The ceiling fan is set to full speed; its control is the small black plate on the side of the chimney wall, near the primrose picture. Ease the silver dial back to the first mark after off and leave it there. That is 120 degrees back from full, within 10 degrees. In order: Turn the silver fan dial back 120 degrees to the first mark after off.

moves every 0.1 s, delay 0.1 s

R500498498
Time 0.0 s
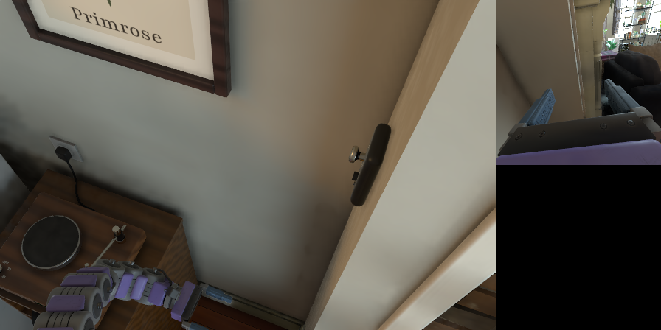C558 R487828335593508463464494407094e409772335

R500499499
R500499499
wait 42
R500494498e501497501
R500488499e500491500
R500483499e500487501
R499479499e500483501
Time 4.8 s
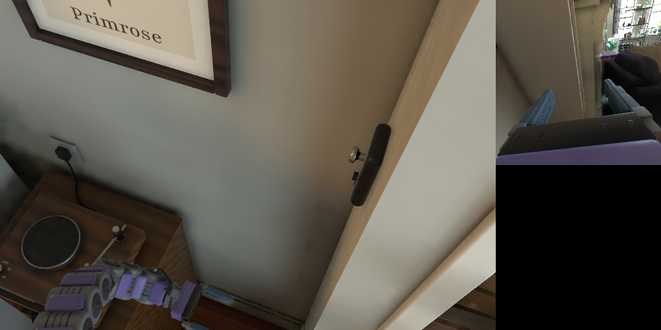C558 R487825335593508463464494407094e409768335

R499475498e499478500
R500470498e499474500
R500468499e499473500
R500473499e500477501
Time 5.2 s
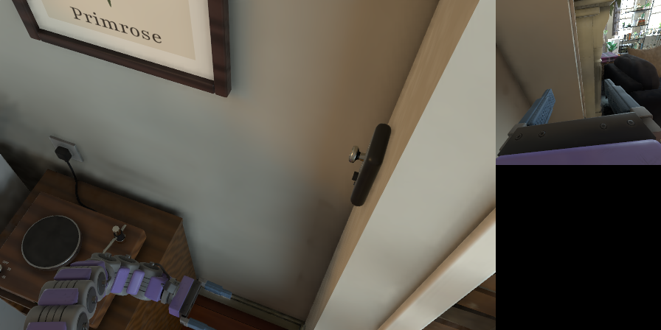C558 R487813335593508463464494407094e409756335

R500477498e499480501
R500478498e500481501
R500476498e500480500
R500476498e500480500
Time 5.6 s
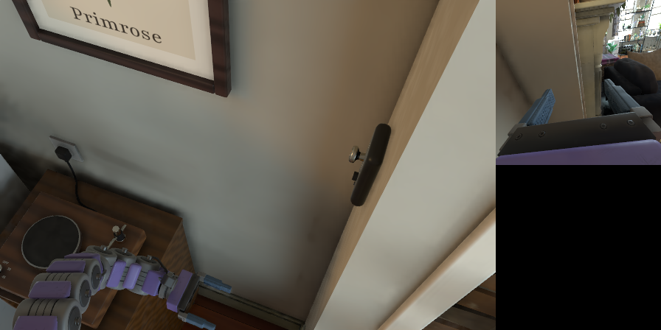C558 R487803335593508463464494407094e409746335

R500475498e500479500
R500477498e500480501
R500477498e499480501
R500476499e500480501
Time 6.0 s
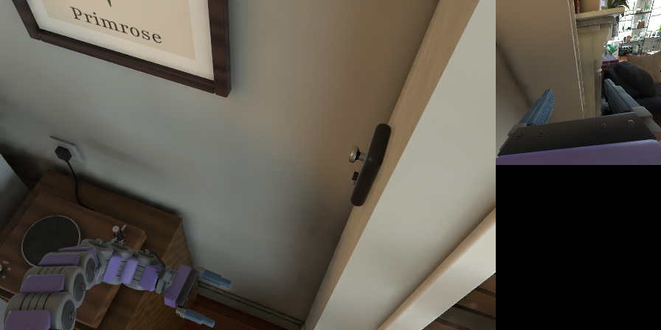C558 R487794335593508463464494407094e409736335

R499475499e500479500
R500476498e500480500
R500478498e500482501
R499483499e500486502
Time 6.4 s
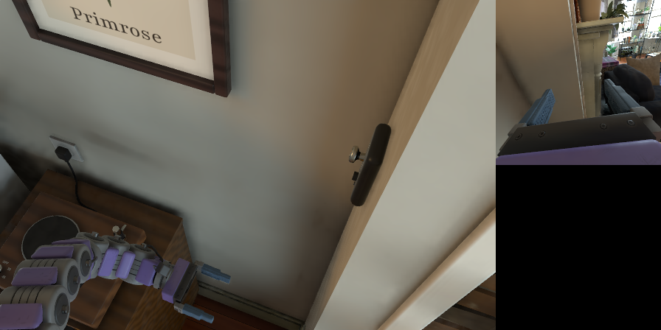C558 R487784335593508463464494407094e409727335

R500488498e500490501
R501493498
hold
R499498499
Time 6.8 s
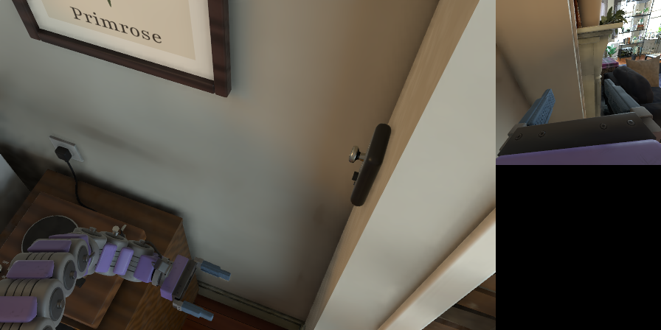C558 R487780334593508463464494407094e410724335

hold
hold
hold
R500488500503500499460
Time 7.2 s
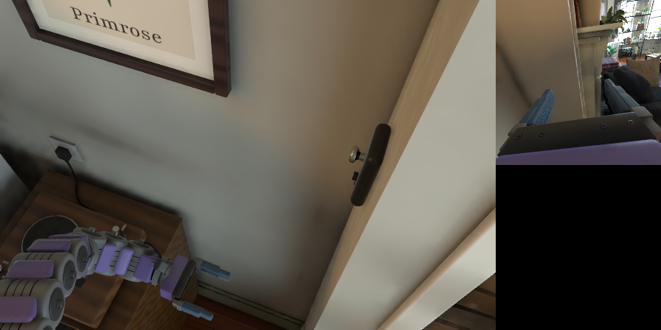C558 R487780335593508463464494407094e409724335

R500476501505500498460
R500461502508500496460
R500451503511501495463
R500445504513501494500
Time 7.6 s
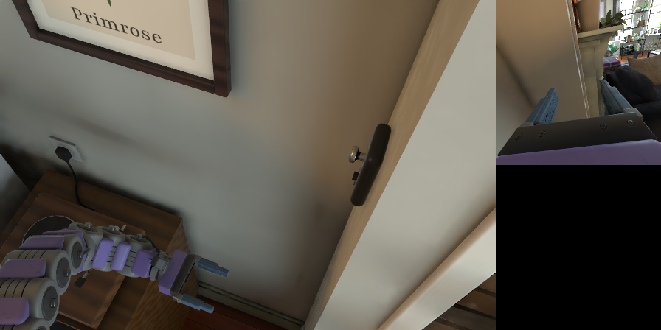C558 R487768336593508464464504407071e408711334

R500445505512501494500
R500444505512501494500
R499445505512501494500
R499444505512500494500
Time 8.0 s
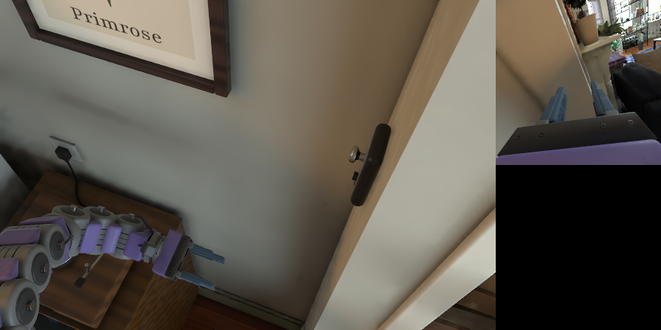C558 R487748338593507464464522409047e406698331

R500445505512500494500
R500444505513501494500
R500445504512501494500
R500444504512501493500
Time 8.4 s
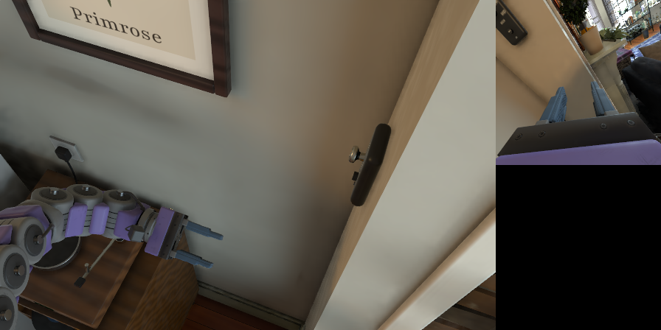C558 R487721342593506465466544417047e403679325

R500444504512501493500
R500446504512501494500
R500445505512500494500
R499445505512500494500
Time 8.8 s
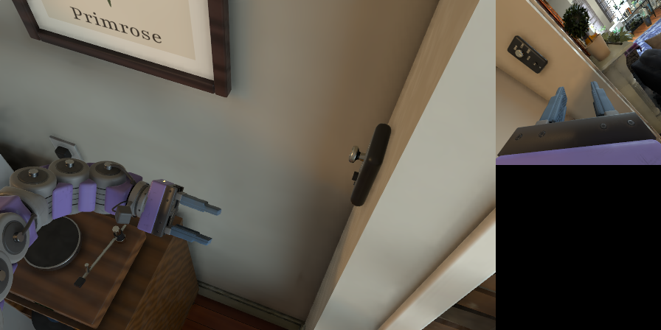C558 R487701344593504464469559425047e402670322

R499445504512500494500
R500445504512501494500
R501445503512501493500
R500447504512500493500
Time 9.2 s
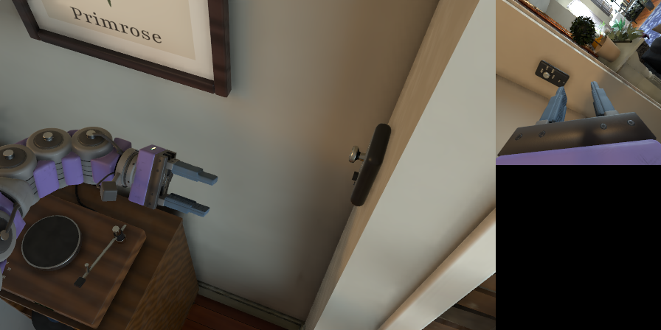C558 R487677347593503464474574438047e402661319

R500449504511500494500
R499458503509500495500
R500471501506500496500
R500484499
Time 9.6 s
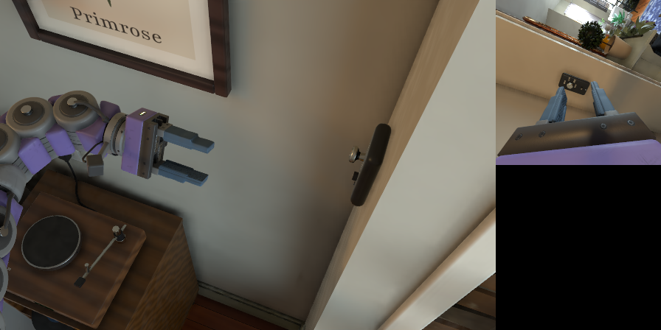C558 R487656349593501464480585452047e404657319

R500494498501500499500
hold
hold
hold
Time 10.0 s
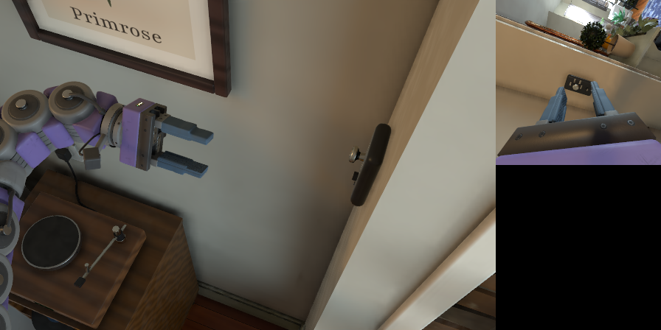C558 R487652350593500464482587454047e405657319

hold
R499497496
hold
hold
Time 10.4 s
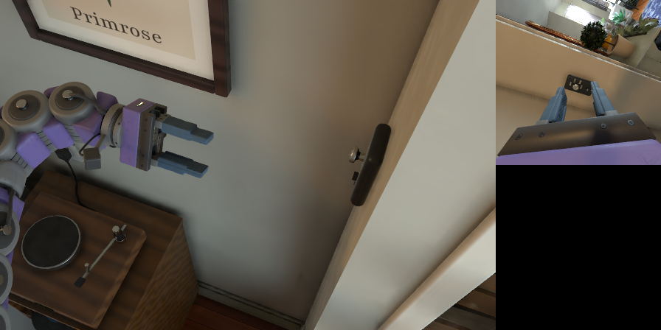C558 R487652349593500464482587454047e405656319

hold
hold
hold
R500498497
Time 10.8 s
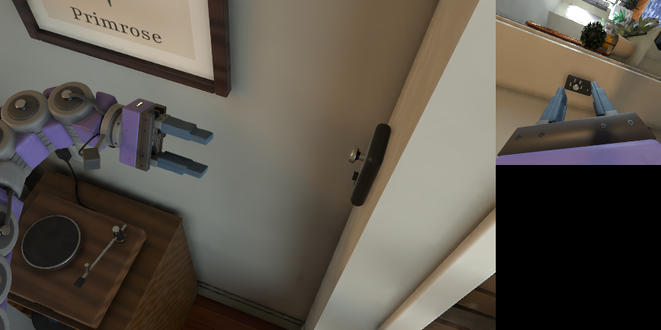C558 R487652349593500464482587454047e405656319

hold
hold
hold
hold
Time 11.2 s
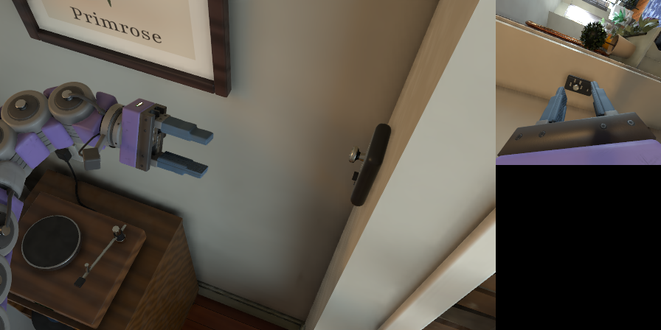C558 R487652349593500464482587454047e405656319

hold
hold
hold
hold
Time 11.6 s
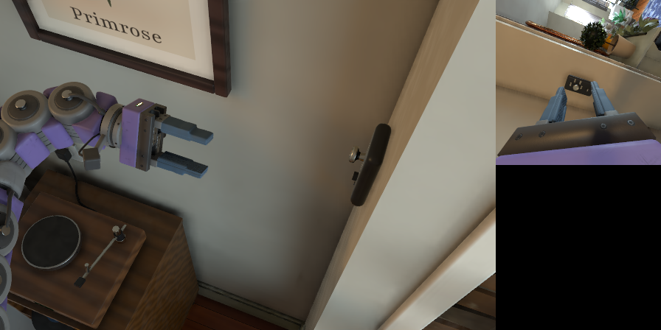C558 R487652349593500464482587454047e405656319

hold
hold
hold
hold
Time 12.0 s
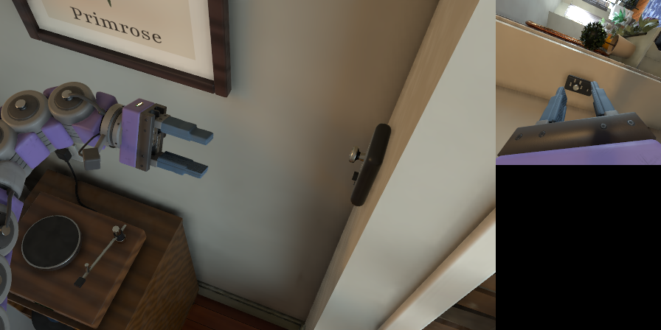C558 R487652349593500464482587454047e405656319

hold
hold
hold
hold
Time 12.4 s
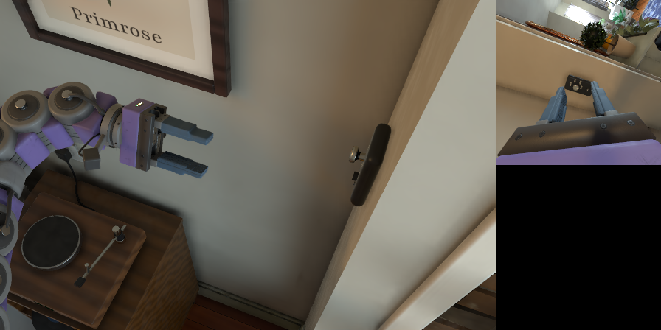C558 R487652349593500464482587454047e405656319

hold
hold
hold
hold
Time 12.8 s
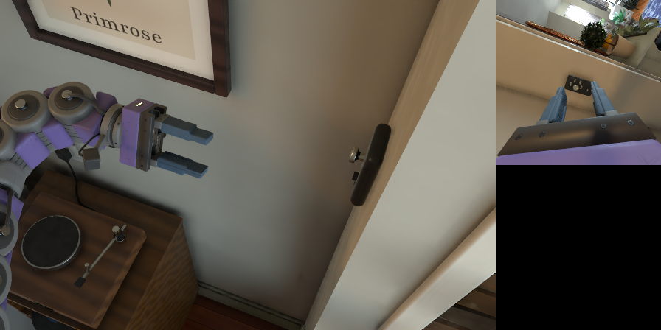C558 R487652349593500464482587454047e405656319

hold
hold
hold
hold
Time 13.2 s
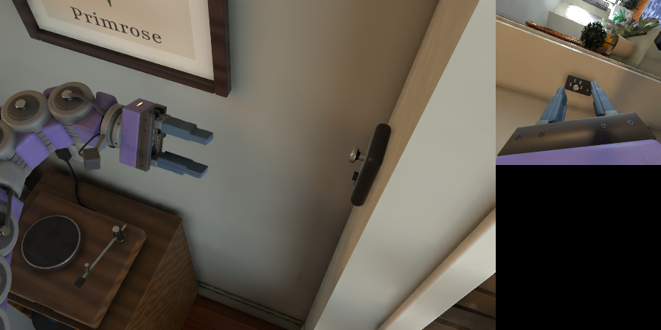C558 R487652349593500464482587454047e405656319

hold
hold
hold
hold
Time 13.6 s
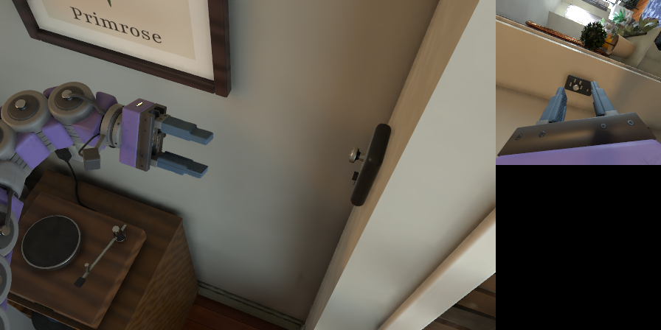C558 R487652349593500464482587454047e405656319

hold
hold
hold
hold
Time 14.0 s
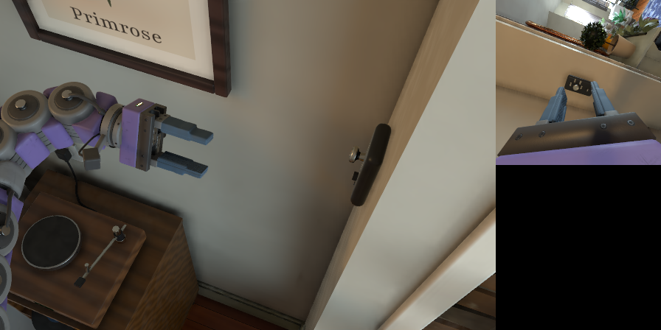C558 R487652349593500464482587454047e405656319

B506498500
B513495500
B516494500
B510496500
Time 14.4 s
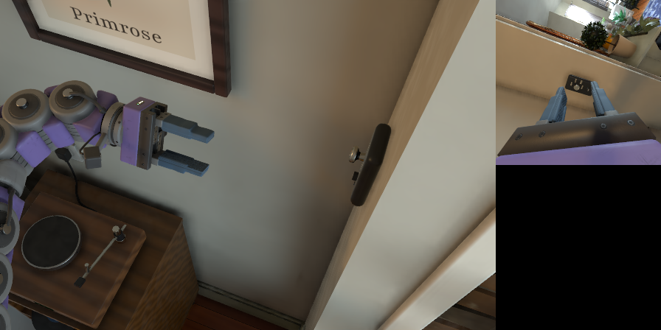C558 R490652351593500464482587454047e409656320

hold
B501500500
B502500500
B503499500
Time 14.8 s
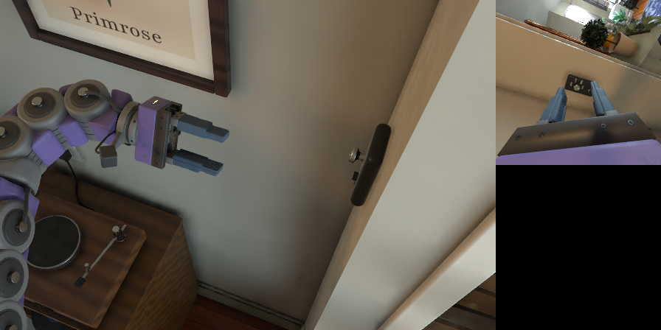C558 R492652350593500464482587454047e410656321

B504499500
B505498500
B506497500
B507497500
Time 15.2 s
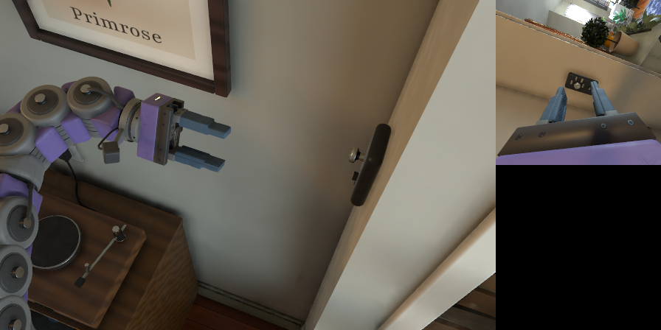C558 R494652352593500464482587454047e412656322

B507497500
B508497500
B509497500
B509497500
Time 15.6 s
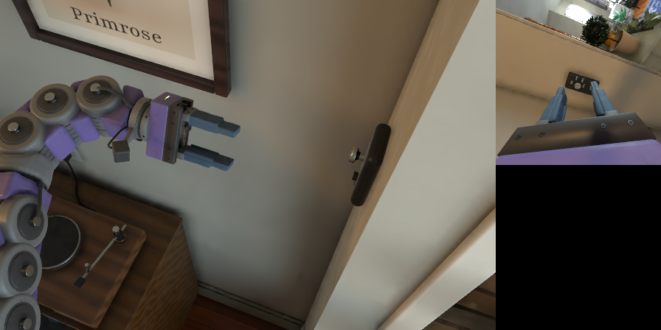C558 R498652353593500464482587454047e416656323

B509497500
B510497500
B510496500
B510496500
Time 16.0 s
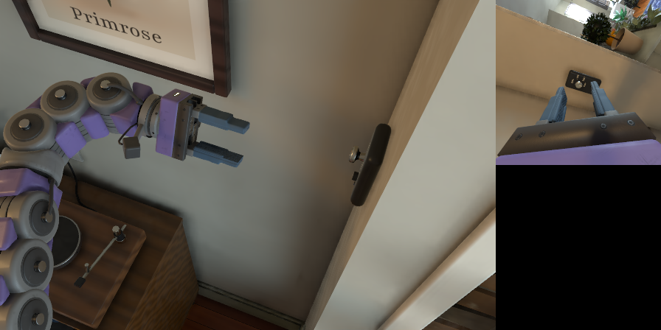C558 R502652355593500464482587454047e420656325

B510496500
B510497500
B510497500
B510496500
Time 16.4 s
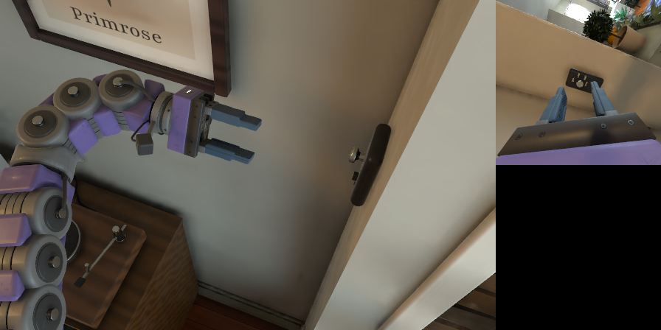C558 R506652356593500464482587454047e423656326

B509496500
B508497500
B508497500
B508497500
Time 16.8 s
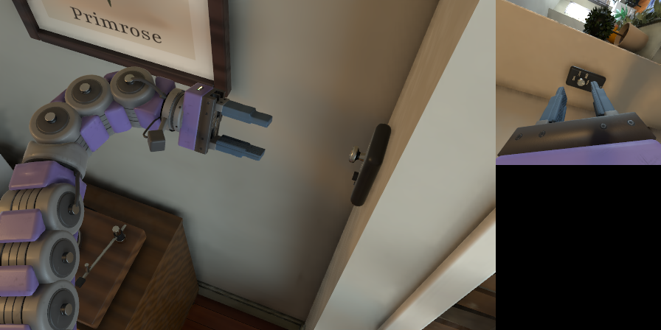C558 R510652357593500464482587454047e427656327

B507498500
B506498500
B505498500
B504498500
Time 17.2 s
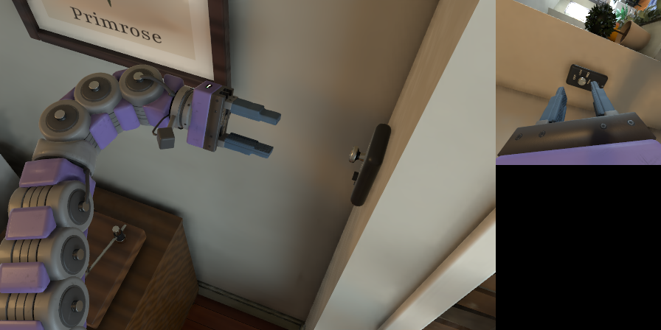C558 R513652359593500464482587454047e431656329

B503499500
B503499500
hold
hold
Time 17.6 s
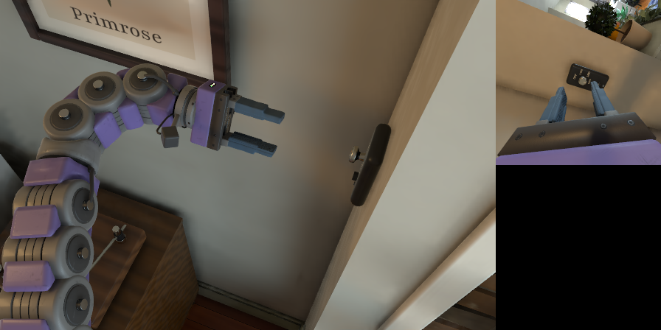C558 R514652359593500464482587454047e432656329

hold
hold
B502499500
hold
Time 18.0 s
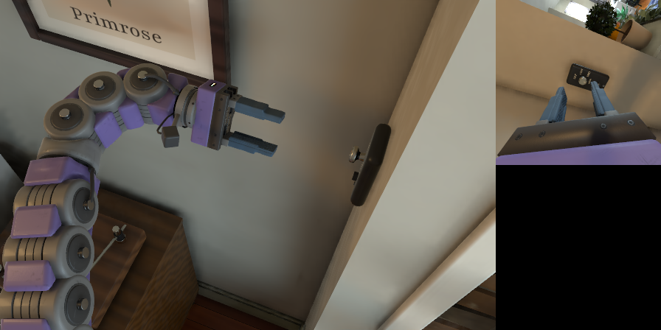C558 R514652359593500464482587454047e432656329

B503499500
B503499500
B504499500
B504499500
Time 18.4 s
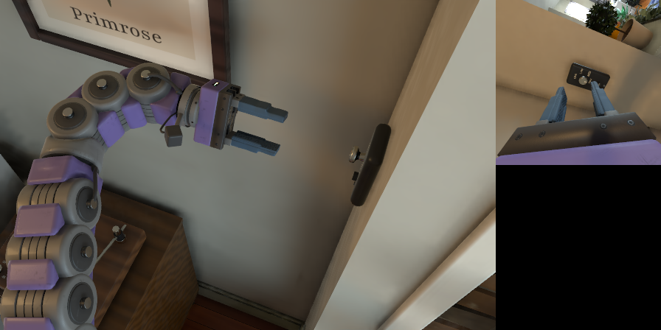C558 R516652360593500464482587454047e433656329

B505498500
B505498500
B505498500
B505498500
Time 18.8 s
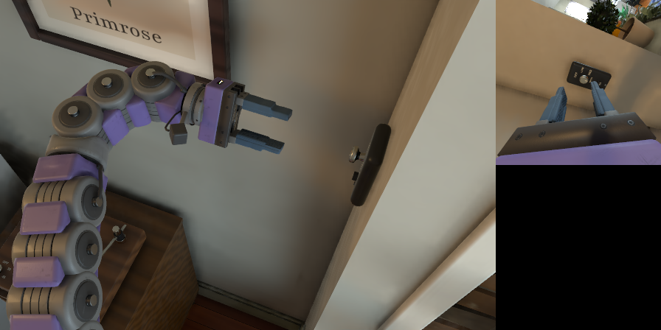C558 R518652361593500464482587454047e436656330

B505498500
B505498500
B505499500
B500500500
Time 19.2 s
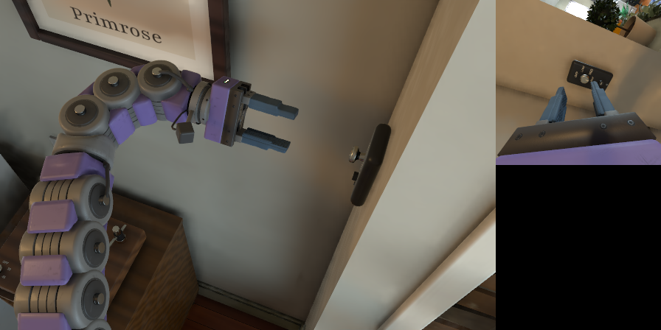C558 R520652361593500464482587454047e438656331

hold
hold
hold
hold
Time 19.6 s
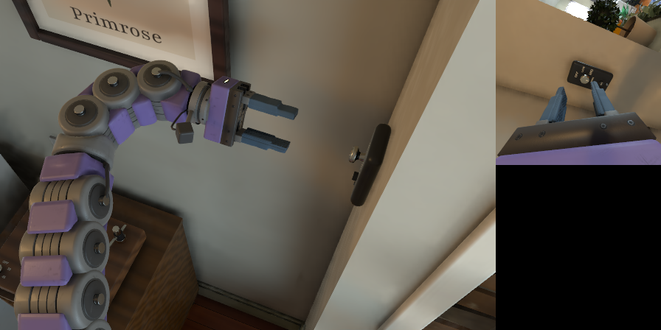C558 R519652361593500464482587454047e437656331

hold
hold
hold
hold
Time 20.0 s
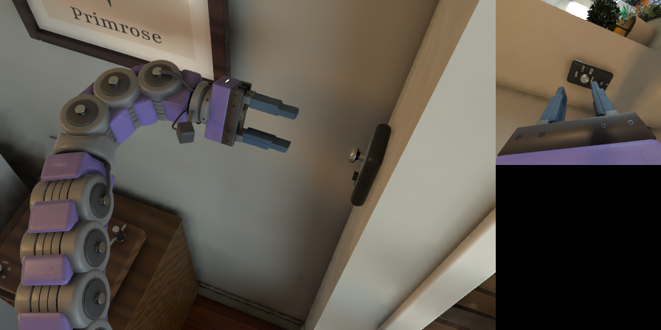C558 R520652361593500464482587454047e438656331

hold
hold
hold
hold
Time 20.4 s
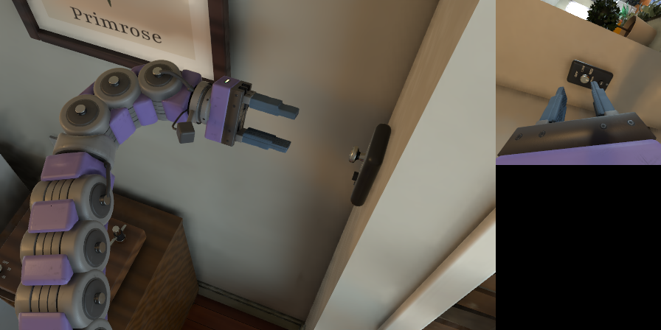C558 R520652361593500464482587454047e438656331

hold
hold
hold
B499500500
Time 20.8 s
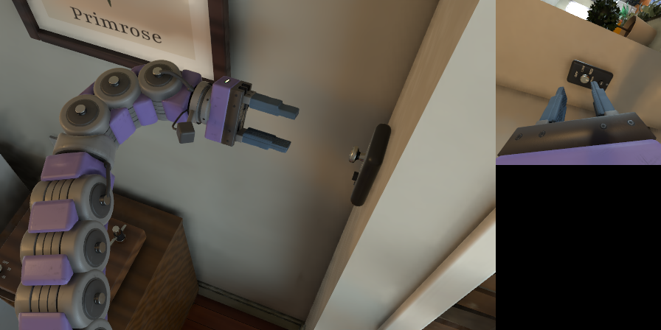C558 R520652361593500464482587454047e438656331

B497501500
B495502500
B495502500
B501500500
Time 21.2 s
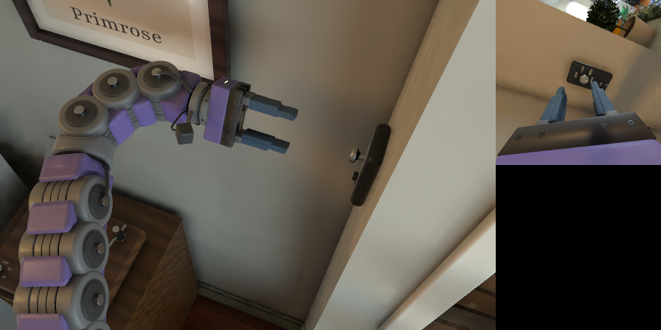C558 R519652360593500464482587454047e436656330

hold
hold
hold
hold
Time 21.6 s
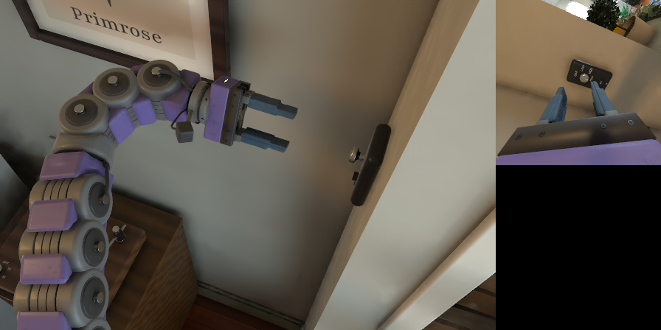C558 R520653362593500464481587453047e437656331

hold
hold
hold
hold
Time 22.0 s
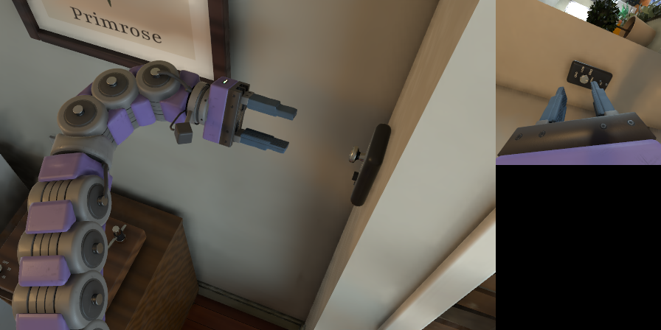C558 R519652361593500464482587454047e437656331

hold
hold
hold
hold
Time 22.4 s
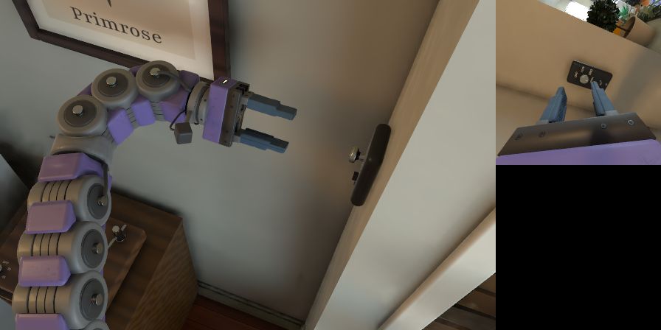C558 R519652361593500464482587454047e437656331

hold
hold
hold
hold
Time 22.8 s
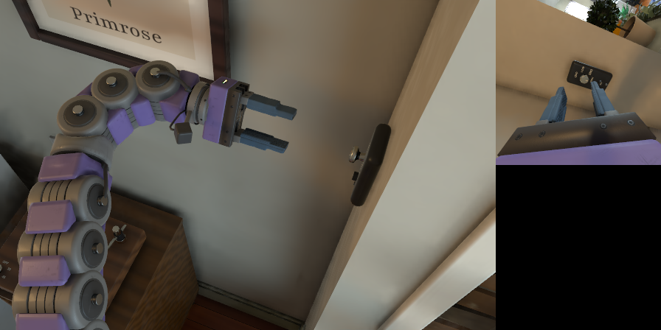C558 R519652361593500464482587454047e437656331

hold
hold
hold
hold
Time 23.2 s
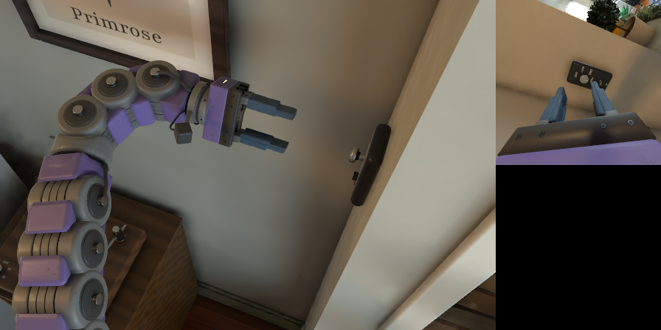C558 R519652361593500464482587454047e437656331

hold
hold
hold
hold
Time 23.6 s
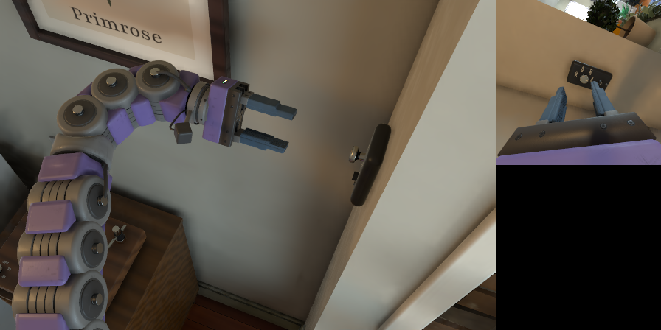C558 R519652361593500464482587454047e437656331

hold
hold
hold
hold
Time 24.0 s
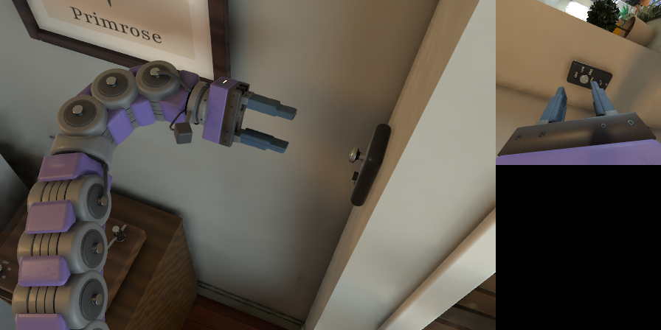C558 R519652361593500464482587454047e437656331

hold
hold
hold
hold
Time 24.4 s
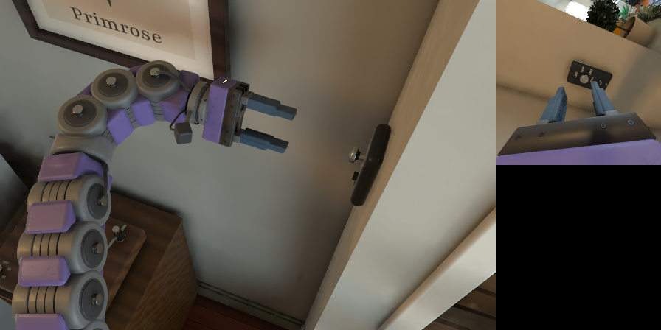C558 R519652361593500464482587454047e437656331

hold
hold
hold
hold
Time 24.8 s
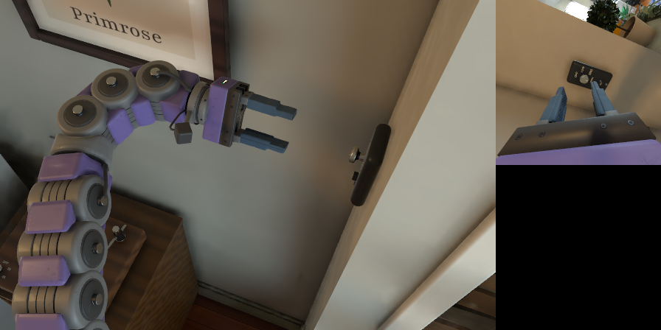C558 R519652361593500464482587454047e437656331

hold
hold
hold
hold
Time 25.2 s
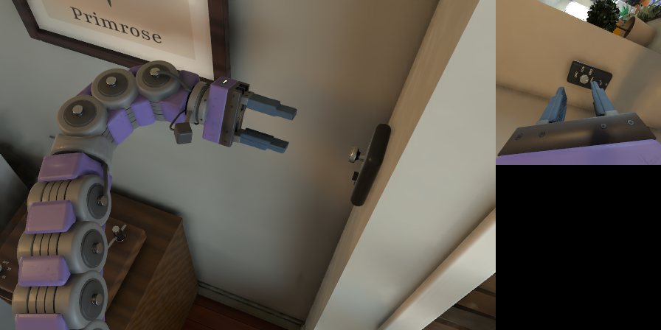C558 R519652361593500464482587454047e437656331

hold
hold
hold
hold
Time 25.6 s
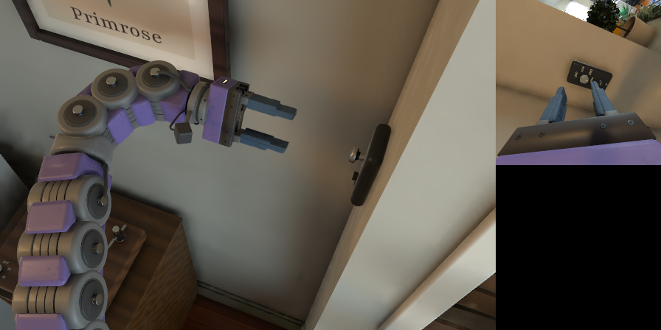C558 R519652361593500464482587454047e437656331

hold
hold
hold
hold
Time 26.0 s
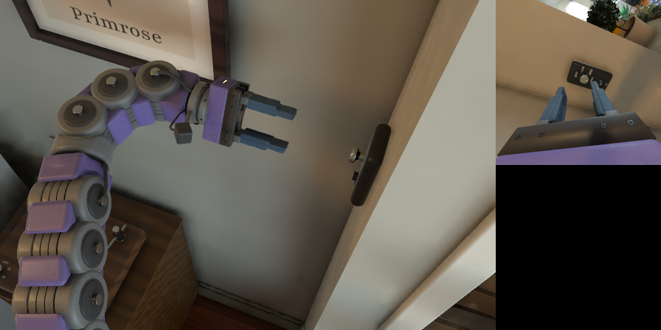C558 R519652361593500464482587454047e437656331

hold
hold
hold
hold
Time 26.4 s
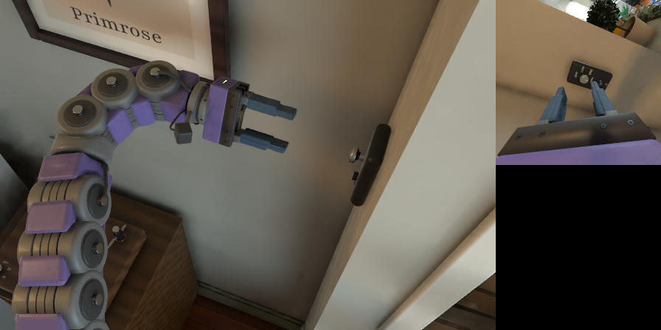C558 R519652361593500464482587454047e437656331

R506502497
R513505496
R521508495
R527509493
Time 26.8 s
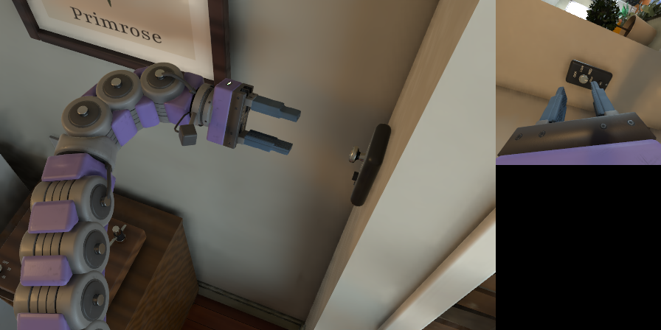C558 R523654361593500464482587454047e440657331

R529508491
R530506490
R529503489
R527501488
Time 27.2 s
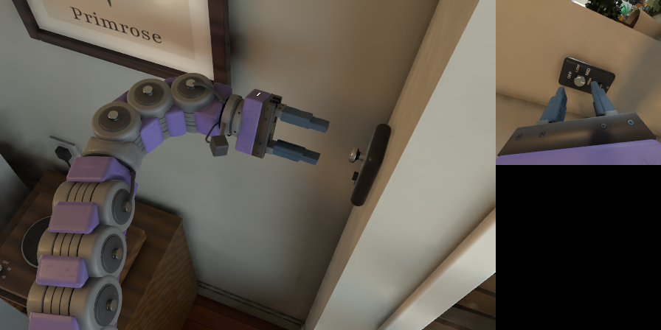C558 R534657358593500463482587454047e446657330

R522499489
R518498491
R512498493500500500500
R508499494
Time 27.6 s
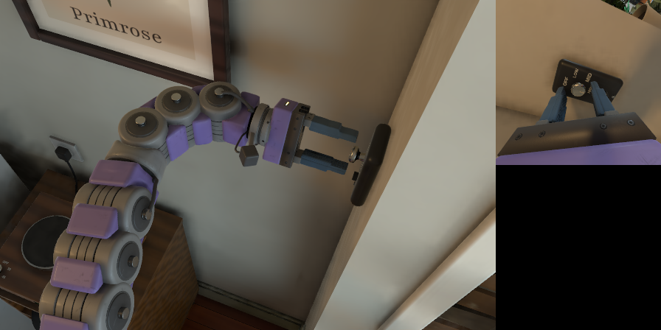C558 R545658354593500463482587454047e454657328

hold
hold
R499498498500500500460
R500498498500500500460
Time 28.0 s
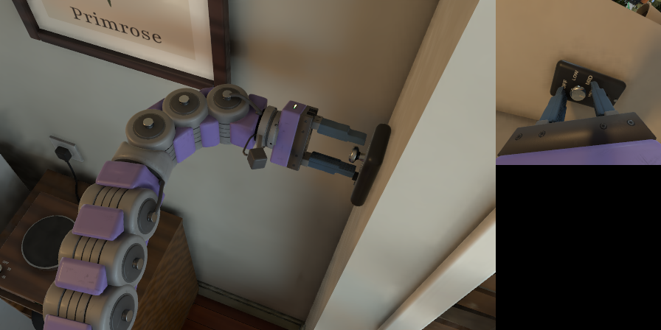C558 R546658353593500463482587453047e455657328

R500498498500500500460
R500498497500500500465
hold
hold
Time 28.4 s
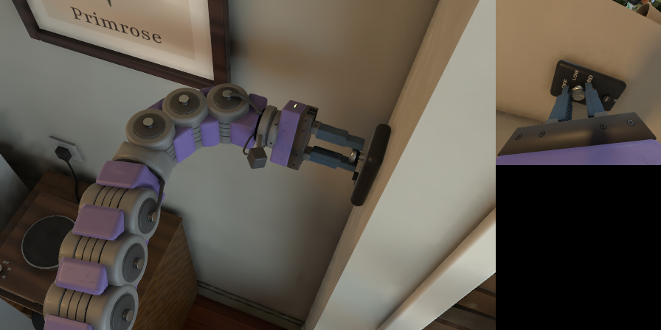C558 R546658354593500463481586453027e455657328

hold
hold
hold
hold
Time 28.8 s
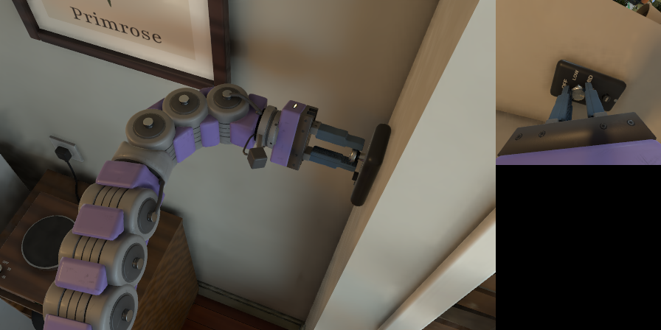C558 R546658354593500463482586453027e455657327

R499498497495500502500
R499498497488500505500
R499498497479500509500
R499498497471501512500
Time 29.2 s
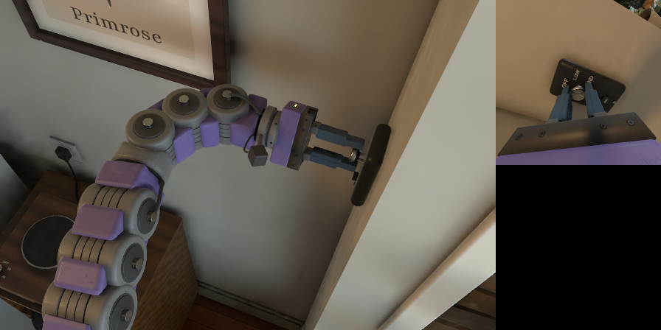C558 R546658354593500464479582446027e455656327

R499498497464501514500
R499498497460501516500
R499498497459501516500
R499498498459501516500
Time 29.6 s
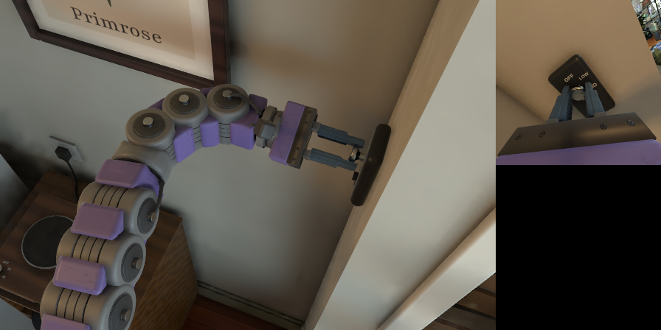C558 R546658353593500463465531412027e455656327

R499498498458500516500
R500498498458500516500
R500498498459500516500
R500498498459500516500
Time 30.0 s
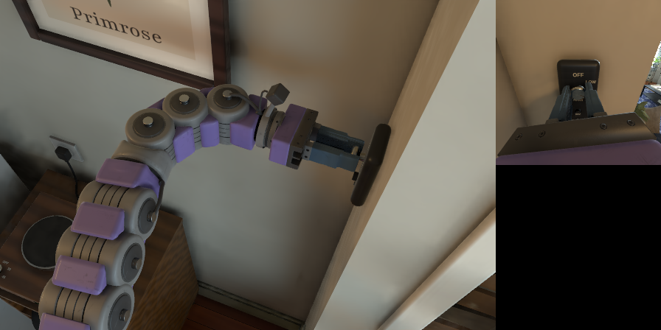C558 R546658353593500463465473410027e455656328

R500498498462500514500
R500498498466500513500
R500498499474500509500
R500498499484500506500
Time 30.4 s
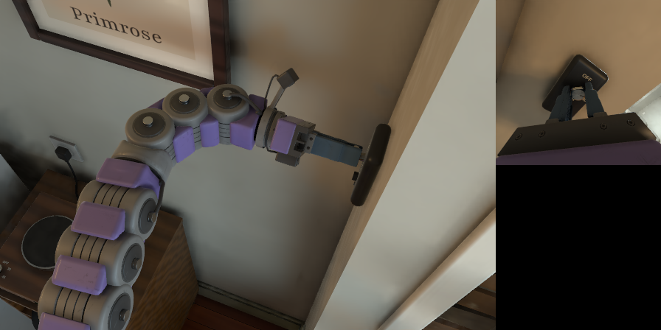C558 R546658353593500463478420445027e455656328

R500498499492500503500
hold
hold
hold
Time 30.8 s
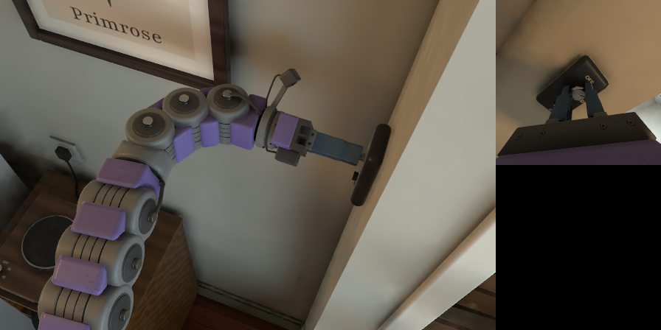C558 R546658353593500463482413454027e455656328

R500498499501500499515
hold
hold
R499499497500500500500
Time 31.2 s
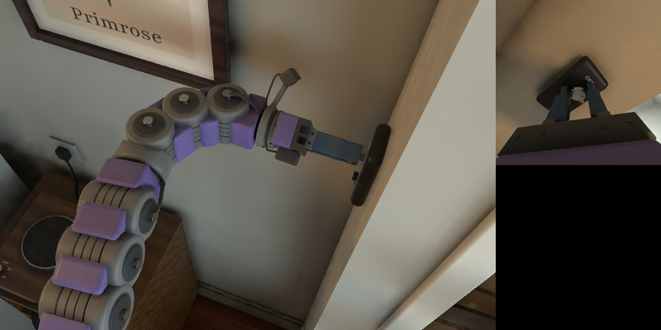C558 R546658354593500463481413454042e455656328

R498498497500500500510
R492498500
R485499504500500500529
R474498508
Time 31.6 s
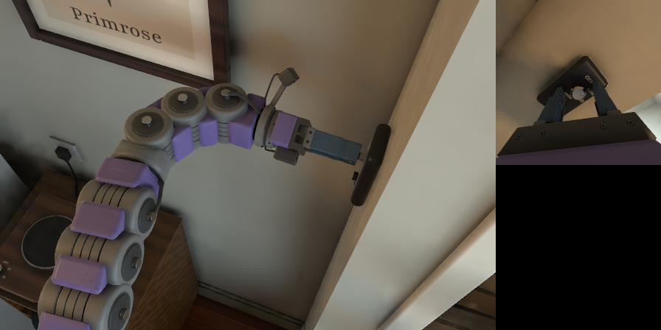C558 R544658354593500463481413454056e452656329

R465498510500500500533
R462498512
R464498512
R473499508
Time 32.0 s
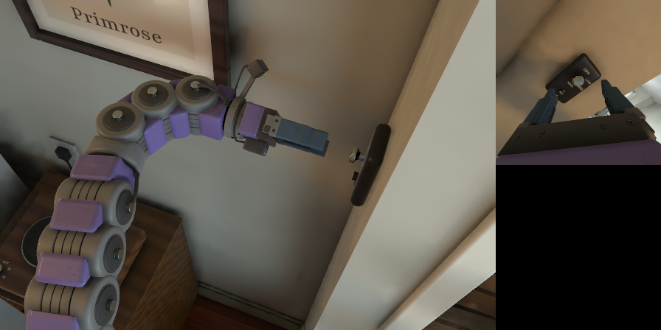C558 R529658360593500464482413454092e442658332

R483499505
R492499501
hold
hold
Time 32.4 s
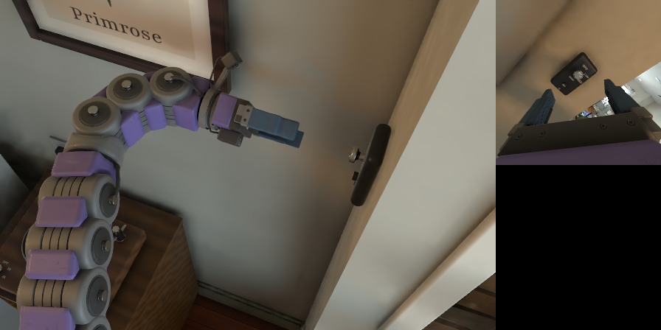C558 R523658363593500463482413454094e439659333

hold
hold
hold
hold
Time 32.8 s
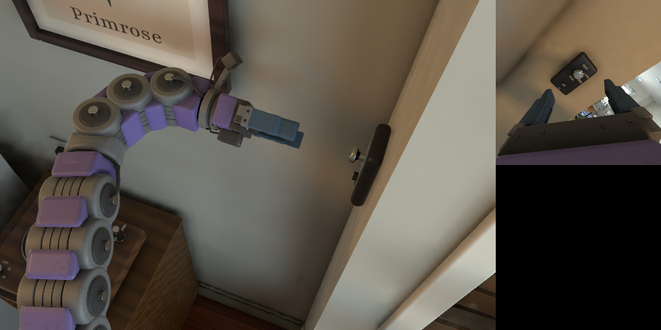C558 R523658363593500463482413454094e439659333

hold
hold
hold
hold
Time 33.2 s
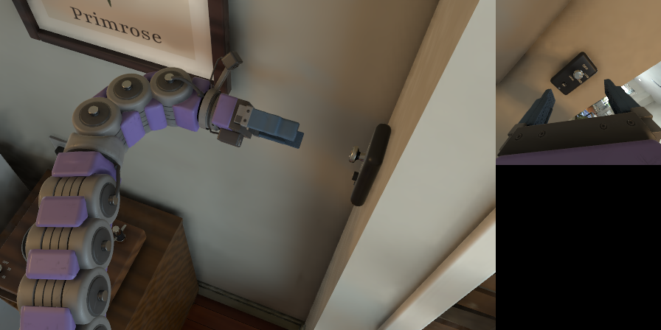C558 R523658363593500463482413454094e439659333

hold
hold
hold
hold
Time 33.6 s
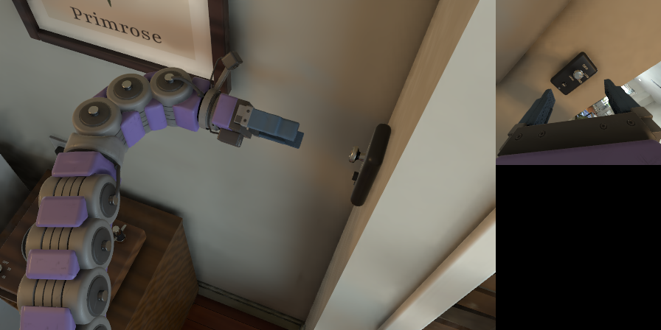C558 R523658363593500463482413454094e439659333

hold
hold
hold
hold
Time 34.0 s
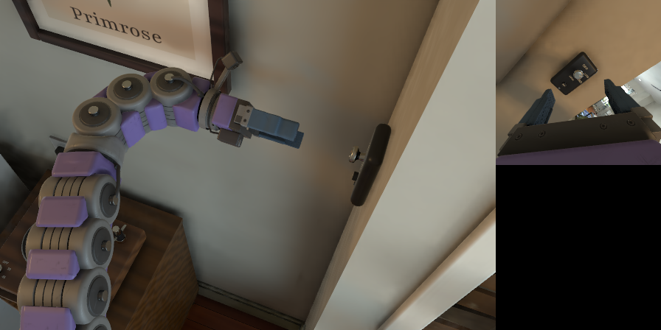C558 R523658363593500463482413454094e439659333

hold
hold
hold
hold
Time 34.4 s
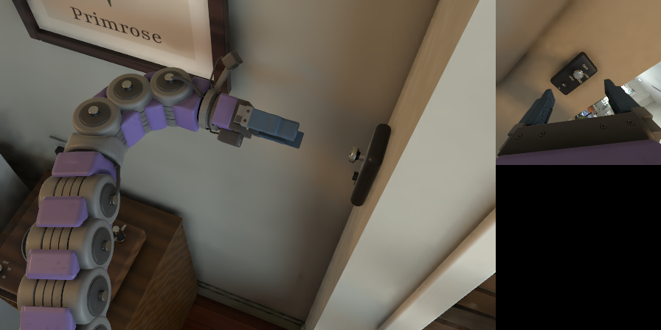C558 R523658363593500463482413454094e439659333

hold
hold
hold
hold
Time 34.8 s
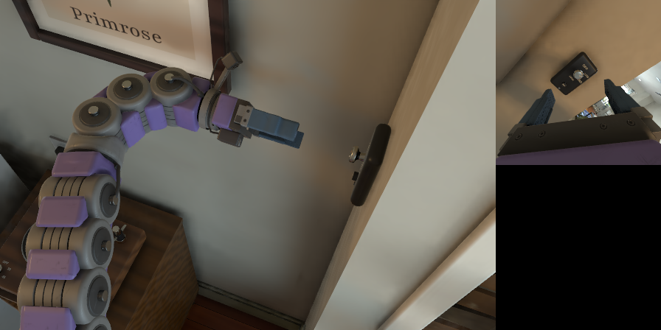C558 R523658363593500463482413454094e439659333

hold
hold
hold
hold
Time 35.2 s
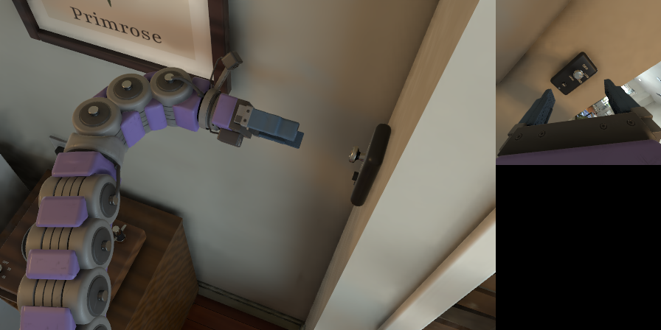C558 R523658363593500463482413454094e439659333

done
